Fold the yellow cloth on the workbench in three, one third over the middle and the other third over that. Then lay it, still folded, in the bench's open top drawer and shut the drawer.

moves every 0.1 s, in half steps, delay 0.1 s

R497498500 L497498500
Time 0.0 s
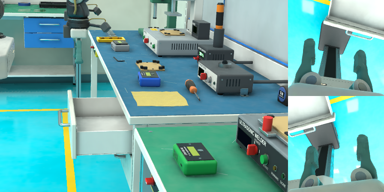C516 R453578614500600500518500402072e385488627 L439578707500600500518500402072e370488715

R497504500 L497504500
R497518500e502518501 L497518500e503518500
R499534502e502536501 L499536502e503536500
R499546502e500548500 L499546502e500548500
R499540502e498546499 L499540502e497546500
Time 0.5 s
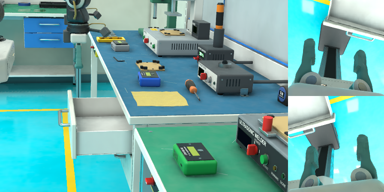C516 R453583615500600500518500402072e385491627 L439583707500600500518500402072e370491715

R497528500e497536500 L497528500e497536500
hold
hold
hold
hold
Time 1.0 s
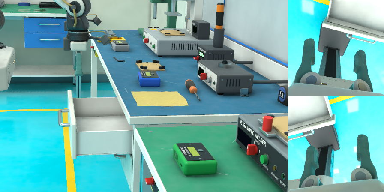C516 R453588615500600500518500402072e385498627 L439588707500600500518500402072e370498715

hold
R533508529502498491460 L524508488502504491460
R569518559503496482460 L551518475503508482460
R594524578504494478460 L569524467502510477460
R598524580504494478500 L571524465503510475460
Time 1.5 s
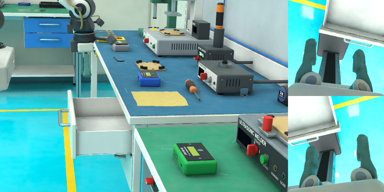C516 R463591623508600501520500402066e391500628 L447591703508600501514500401046e375500714

R596522579505494476462 L569522467502508474500
R592520581506494475500 L568520466502508474500
R595520580506494475500 L568520466502510474500
R595520580507494478500 L568522466502510474500
R595522580507494478500 L569522464502510474500
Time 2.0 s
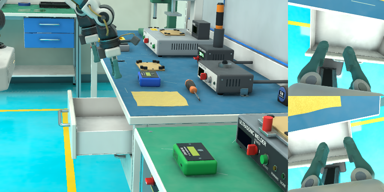C516 R484596640524597506525500403028e402505632 L462596696526597502507500400028e383503711

R595522580506494475500 L571522465501510476500
R593522579506496475500 L569520464499510474500
R594520582508494476500 L569520464499510474500
R594520582507494478500 L568518466500510473500
R595520580508494476500 L569520464500510473500
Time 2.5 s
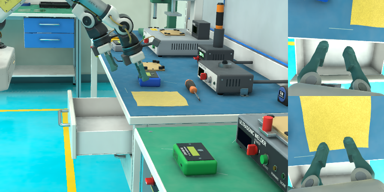C516 R507602659540591512529500404028e416517638 L479602687544590499499500400028e392510706

R593520579508494476500 L569520464497510473500
R593520579508494476500 L569520464497510473500
R595520580508494476500 L568518466499510474500
R588518576507496478500 L564518468498508476500
R557512550505496484500 L541510478498506483500
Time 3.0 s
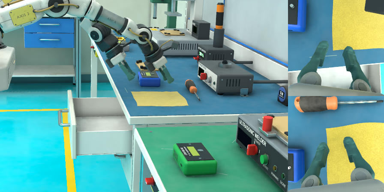C516 R532607680555581520534500406028e430545648 L497607678562578494491500400028e402522697

R523504522 L517504490
hold
hold
hold
hold
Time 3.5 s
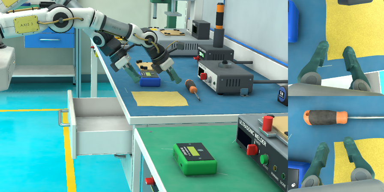C516 R535608682558579521535500406028e432550649 L500608677565576493489500401028e403524696

hold
R494496501
L497496500
hold
hold
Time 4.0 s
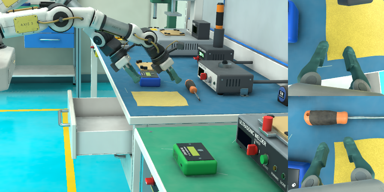C516 R535608682558578521535500406028e431550649 L500608677565576493489500401028e403524696

hold
R496530499500502500500 L497530500
R496558499 L497558500
R496564499 L497564500
R498540499 L499540502
R496516499
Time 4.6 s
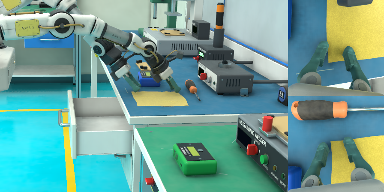C516 R535618682558579521534500406028e432555649 L500617677565576493489500401028e405528694

L496504499
R494506501502500501500
L499502502
L499502502
R497506500500500503472 L499502502502500501473
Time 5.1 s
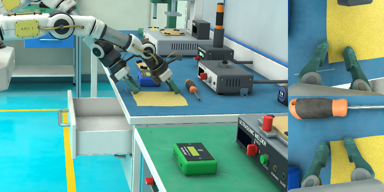C516 R535618682559578521534500406028e432556649 L499618677565575493489499401028e406530693

R496506499 L502502501
hold
R493506500
hold
R494502501500500500500 L499500502
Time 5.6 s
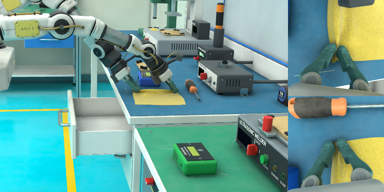C516 R535618682558578521534500406002e432556649 L500619677565576493489500401001e406530693

hold
hold
hold
R497482498502500501500 L500480497501500498500
R497464490503500502500 L502462491504500498500
R501450476516500505500 L502450477515504496500
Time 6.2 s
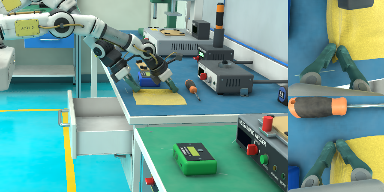C516 R535617682558578521534501406001e432555649 L500617677565575493489500401001e406530693

R501454461528502509500 L501456461526506495500
R504474451537502510500 L504474448536508492500
R504496451540502513500 L505496449538508489500
R505518456542504511500 L506516455538508489500
R505526464537504510500 L506526462534508488500
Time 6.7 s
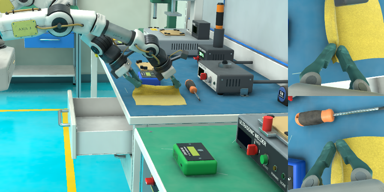C516 R536612671552574542530530410001e435552634 L502612666570571509484528405001e399535678

R501518478524502505500 L502518477522506491500
R497506490 L498508489
L497498500
L496498502500500500500
R497498500 L498498503
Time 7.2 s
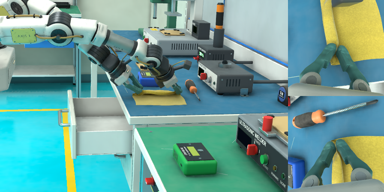C516 R537614668551571549529540413001e435556630 L502614663573567514483537409001e398540673

hold
hold
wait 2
R495496504 L496498502
hold
hold
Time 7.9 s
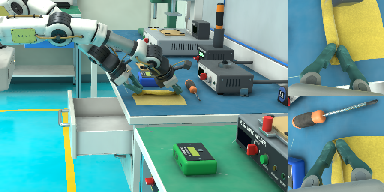C516 R537614669551571549529540413001e435556630 L502614663573567514483537409001e398540673

hold
R497498500500500500527 L498498503500500500527
hold
hold
R496496502 L497496500
hold
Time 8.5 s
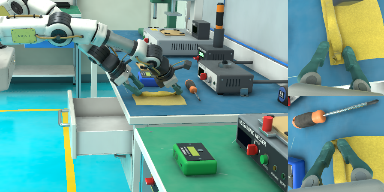C516 R537615669551571549529540413016e435556630 L502614663573567514483537409028e398540673

hold
hold
R497500500488500496500 L497502500489500502500
R498502499476500492500 L496504499476500505500
R498504499467500491500 L493504500468500506500
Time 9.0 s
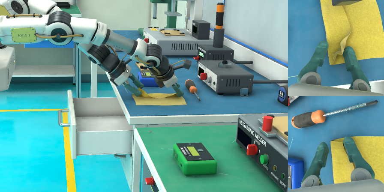C516 R537615668552573544530533411029e435555632 L502615663572569509482531407028e399538675

R500504500466500489500 L491504498466500505500
R498504499464500488500 L491504498466500505500
R501502496467500488500 L494504495468500506500
R502500481473500490500 L498502483474500505500
R504500468480500493500 L502500467479502504500
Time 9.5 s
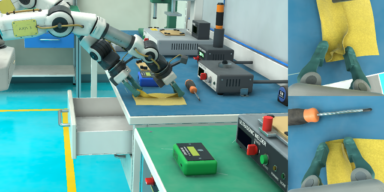C516 R538616668559577526532508405029e434551638 L501616662569572493482507402028e402534682

R503502460488500496500 L503502460
R502504464 L501504466
R501506471 L500506473
R500506477 L501506478
L500504487
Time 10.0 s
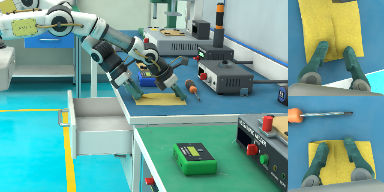C516 R539618659560577520532500405029e434551637 L502617654567573487481500402028e404536683

R498500496
R497498500
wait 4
R497500500
hold
hold
R498466493 L499464494498500499500
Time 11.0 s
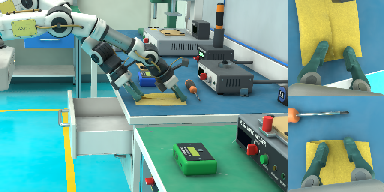C516 R539618658560577521532500405029e434551636 L502618652568573487481500402028e404538682

R499438484499500502500 L502436484498500496500
R502432457498498506500 L505434456497502490500
R501460438496496509500 L507460438498504489500
R502484447497496508500 L508484446499504492500
hold
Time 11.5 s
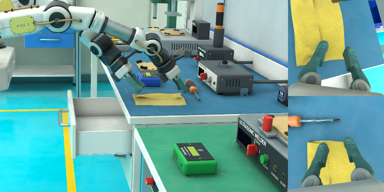C516 R540608649557580520533500406029e434548631 L503608643571569485479500402028e402537679

hold
R496496505
hold
hold
L497498500
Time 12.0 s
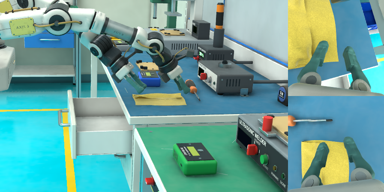C516 R540608648556580520534500406029e434549631 L504607642572568485479500402028e402537679

R497502500 L496504502
R492530497498502503500 L493530502500494500500
R490558493498506506500 L492558501500488503500
R490562493 L491560498
R495540496 L494540501
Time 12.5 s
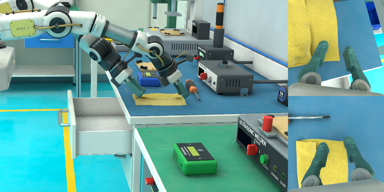C516 R539613647555582519532500405029e435552631 L503613642572569487482500402028e402541677

R496514499 L496516502
R494504501
hold
hold
R494504501499500502472 L500504503500500500472
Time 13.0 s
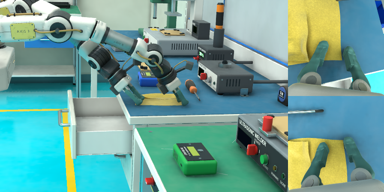C516 R539618647555582519531501405029e435555631 L503618642572569489484500401028e402545675

R492504501 L505504504
R492504501 L506502502
R492504501 L508502503
hold
hold
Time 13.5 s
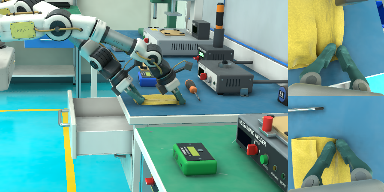C516 R538619647554582518531501405001e435553631 L504618642572569489484500401001e403546675

R496500499
hold
hold
hold
R496482505 L496482505
R496462509496500499500 L497462510497500500500
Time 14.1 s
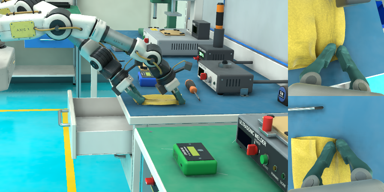C516 R538619647554582518531501405001e435552631 L504618642572569489484500401001e403546676

R495444524487500498500 L495446524489502502500
R490446537477500498500 L493446540478502503500
R489466549467500498500 L491468553469504505500
R489492554462502497500 L493490557464506505500
R491516548462502497500 L493514550465506507500
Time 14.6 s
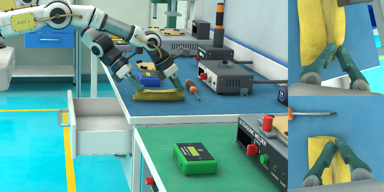C516 R537609654555583505531485406001e433546639 L503609650570568477483485403001e404534685

R493526540467502498500 L496522539469506505500
R492520524477502498500 L495518524479504502500
R494508511
L496500502497502500500
hold
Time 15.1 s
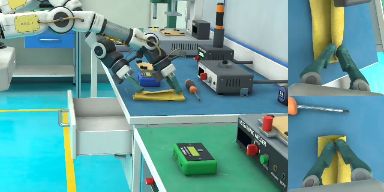C516 R536613661557582488529466411001e432553650 L503613657567564463480467408001e411532704

hold
L498498499
R497498500500500500527 L497496500500500500527
hold
hold
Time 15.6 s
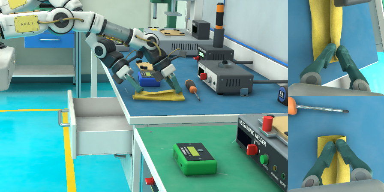C516 R536613661557582488530466411001e432553650 L503613657567564463480467408001e411532704

hold
hold
hold
R494498501506500502500 L499500502504500498500
R494500501515500504500 L500502503515500496500
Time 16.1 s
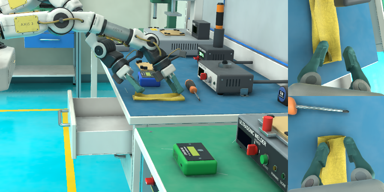C516 R536614661556582488530467411029e432553650 L503613657567564463480468408028e411532704

R493502502524500508500 L502504501524500495500
R493502502528500509500 L502502501529500494500
R493502502528500509500 L503504502529498494500
R493502502528500509500 L505502504528498493500
R492502511526500509500 L502502511525500493500
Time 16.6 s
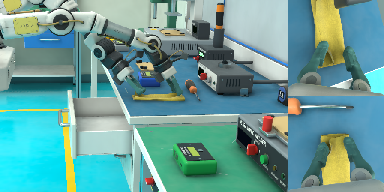C516 R535615661550586507531490405029e433553643 L504614657570568478479489403028e407533690

R490502527520500507500 L497502528521500496500
R490504540512498504500 L493504540514500498500
R492506541 L492506541
R492508534503500500500 L494508535
R493510527 L494510528
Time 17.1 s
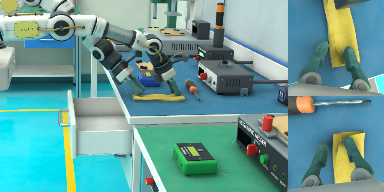C516 R534616668547587516532500405029e434556643 L503616664571568484479500402028e405533687

R493510520 L496510519
L497506510
hold
hold
hold
hold
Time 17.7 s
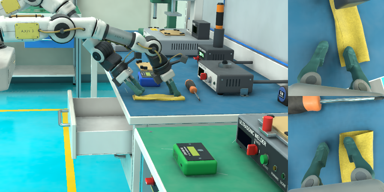C516 R534618671548587516531500405029e434558645 L503617667571568484479500402028e406533689

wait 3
R486468495499502502500 L489464522500494503500
R477440488499506504500 L477432545502490507500
R464434481497510508500 L462424574502484514500
R455460477496512509500 L455446591503480520500
R453482475496512512500 L452466601503478522500
R453490473496512512500 L451472606503476522500
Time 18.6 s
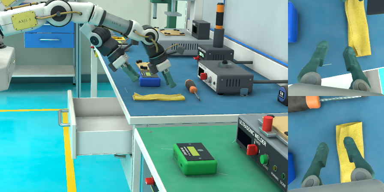C516 R528609668545589512526500403029e431543645 L497606679567574492488500401028e401521696

R451494471498514513500 L448476606500476523500
R451494471497514510500 L447476608500476523500e478464563
R452494474499514512500 L447476608499478524500
R455494477499512512500 L450478600499478522500
R469496482498508509500 L465486567499484514500
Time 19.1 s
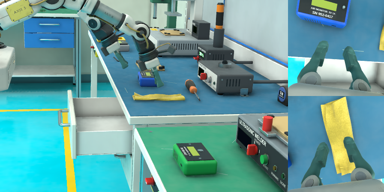C516 R518607662538592506515500401029e426531644 L486600704553585504507500400028e394511710

L483494530
hold
L499498502
hold
R495518504
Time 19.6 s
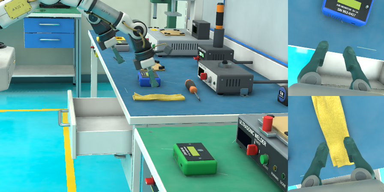C516 R514607659534594504512500401029e424528644 L482599713547588507514500401028e392509714

R494552505
R494570505499500502500
R496556505
R497530500
hold
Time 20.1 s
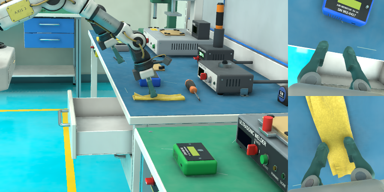C516 R513618660533594504512500401029e427533645 L482599713547588507514500401028e392509714

R496504499
hold
hold
R498504499500498500490
R498504499500498500490
R497504500500496500490
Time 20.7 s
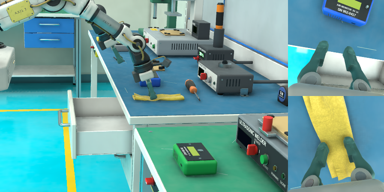C516 R513618660534594503512499401028e427534645 L481599713547588507514500401028e392509714

R497504500502496501490
R497504500502496501491
R497502500502496501493
R497502500500496500495
R498502499500496500500
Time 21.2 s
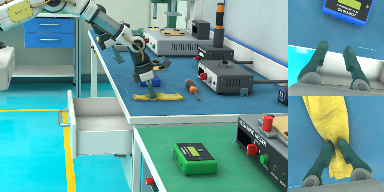C516 R513619660533594505516500401003e427534644 L481599713547588507514500401028e392509714

R498500499500496500500
R498500499500496500500
R498496499500496500500
R498488499500496500500
R498468499500494500500
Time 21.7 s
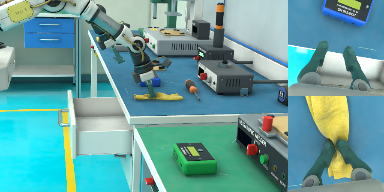C516 R513619660533594506519499402003e427534644 L481599713547588507514500401028e392509714

R497452500500494500500
R497460500
R497482500
hold
hold
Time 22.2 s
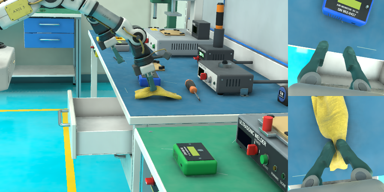C516 R513612660533594507522499402003e426530642 L481598713547588507514500401028e392509714

hold
hold
R480454507501484498500
R460416517501470498500
R441406526500460500500
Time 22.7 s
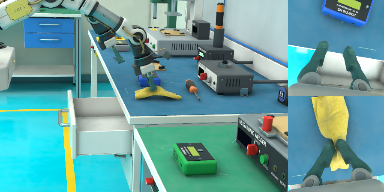C516 R513610661533594508524500403003e425529642 L482599713547588507514500401028e392509714

R433434530499458502500
R429462532499458502500
R425480534502456501500
R419494535502456501500
R418502534500456500500
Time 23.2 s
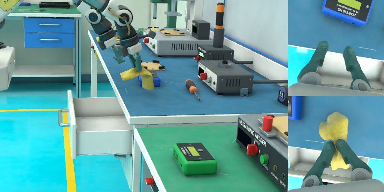C516 R497596668529594518555499417003e414514637 L482599713547588507514500401028e392509714

R417506535500456500500
R418510536500456503500
R418512536500456503500
R419516535499456502500
R422520532500456500500
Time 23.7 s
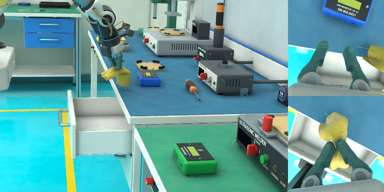C516 R478598676520594527581500442003e407508634 L481599713547588507514500401028e392509714

R429526529500458500500
R437538525502456501500
R447548521502458501500
R461564516502456501500
R473576510500458500500
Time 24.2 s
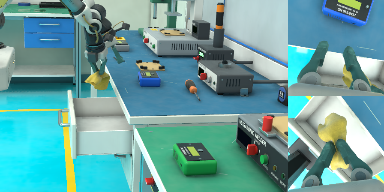C516 R462606683509594533597500474003e406507632 L481599713547588507514500401028e392509714

R485590504500458500500
R491598498500458500500
R498602489500462500500
R502600474500468500500
R506588452500480500500
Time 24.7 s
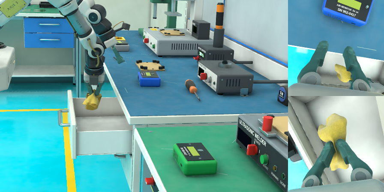C516 R459628683497594534600500509003e421521630 L482599713547588507514500401028e392509714

R509576437
R509566434
R510562440
R507558453
R505556464
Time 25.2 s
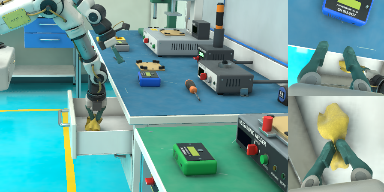C516 R461647670493594534598500518003e429535623 L481599712547588507514500401028e392509714

R503548480
R499538492
R497524500
hold
hold
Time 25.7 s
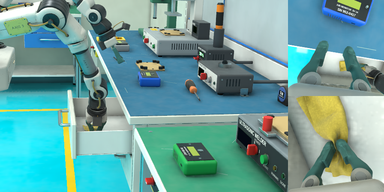C516 R462658665494594534598500518003e432543620 L481598713547588507514500401028e392509714

hold
R500500500498500499527
hold
hold
hold
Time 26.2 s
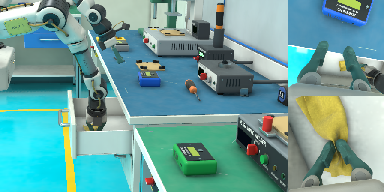C516 R462658665494594533598500518005e432543621 L481599713547588507514500401028e392509714

hold
R497504500
R497498500
R499464502502502501500
R499426502502506501500
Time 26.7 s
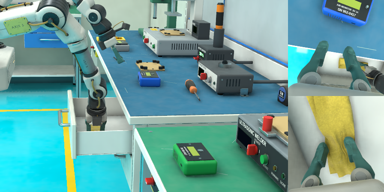C516 R462656665494594533598499518030e432542620 L482599713547588507514500401028e392509714

R500402500500518500500
R497404500500528500500
R499412502499536502500
R500418503499536502500
R502418501500536500500
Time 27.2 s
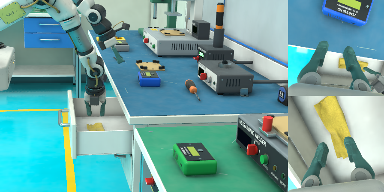C516 R462637665501594534600499499030e424527620 L481599713547588507514500401028e392509714

R500424500502534501500
R500450500502524501500
R499478502
hold
hold
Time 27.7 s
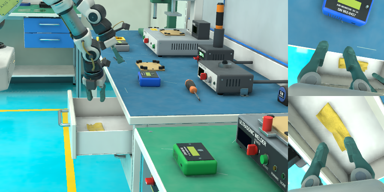C516 R463625666507594533598500479030e416516622 L481599713547588507514500401028e392509714

R497498500
R481498498497506500500
R456500499490520503500
R431500499485532504500
R421500499484538505500
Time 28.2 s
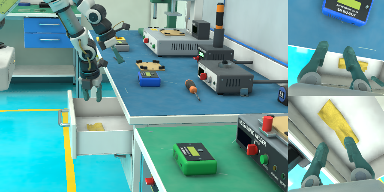C516 R456625665509596528595500469030e412512626 L482599712547588507514500401028e392509714

R420500498485538506500
R421502499485538506500
R421502499486538509500
R421502499486538509500
R424508498488538509500
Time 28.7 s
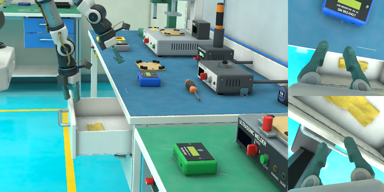C516 R439625665510598515582500443030e403506637 L481599713547588507514500401028e392509714

R428514499490540507500
R438526499492540507500
R451536499496540505500
R462550497500540500500
R474562495504540495500
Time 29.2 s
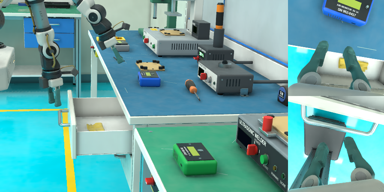C516 R424633665509599506556500417030e398506650 L481599713547588507514500401028e392509714

R482568497504540491500
R491568498504540491500
R509556502506538489500
R534540505505534486500e542544511
R557522510504526485500
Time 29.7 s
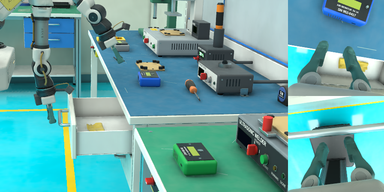C516 R424648665519598505527500404030e410519657 L481599713547588507514500401028e392509714

R573510512504518485500
R588502516504510485500
R603498519504502485500
R610498520502500487500 L503500500499500502500
R613496522504500485500 L500500500
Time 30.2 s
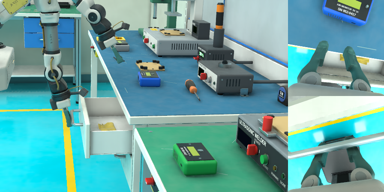C516 R444649668529595505519500402030e414523659 L481598713547588507514500401028e392509714

R612494521504500485500
R612492521504500485500
R607492520504500485500
R601490518502500487500
R581490515503500490500 L500498500
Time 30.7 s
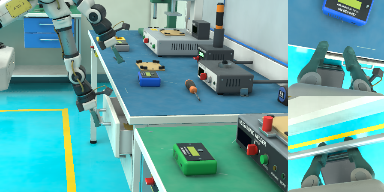C516 R468650673539592507519500402030e418530660 L481599713547588507514500401028e392509714

R562490511
R544490508
R538490506
R531488505
R522488504
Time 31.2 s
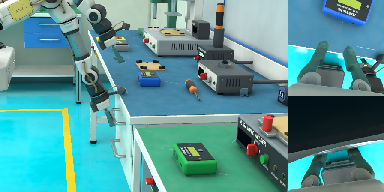C516 R477650674541591508519500402030e420534661 L481598713547588507514500401028e392509714

hold
hold
hold
R472482494501500498540
R432472487501500498540
R402458482500500500540
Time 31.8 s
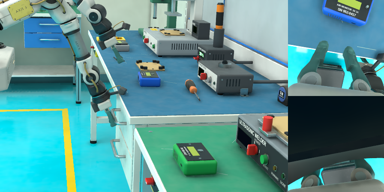C516 R475649674542591508519500402030e419530660 L482599713546588506514500401028e392509714

R402446482500500500540
R408434484499500502540
R418432486499500502531
R446452489
R474478495
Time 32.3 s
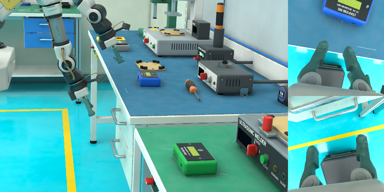C516 R456636670542590508518500402070e408516657 L481599713546588507514500401028e392509714

hold
hold
hold
hold
hold
hold
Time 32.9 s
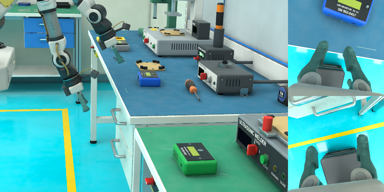C516 R453634670542591507518500402072e405514657 L481599713547588507514500401028e392509714

hold
R500498500
R501498498
R501498498
hold
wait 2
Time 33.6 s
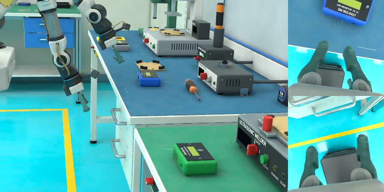C516 R453634670541591507518500402072e405514657 L482599713547588507514500401028e392509714

hold
hold
hold
hold
hold
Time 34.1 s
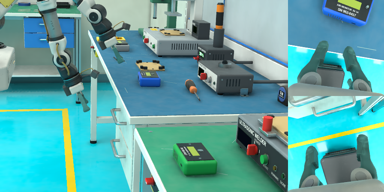C516 R453634670541591507518500402072e405514657 L482599713547588507514500401028e392509714

done
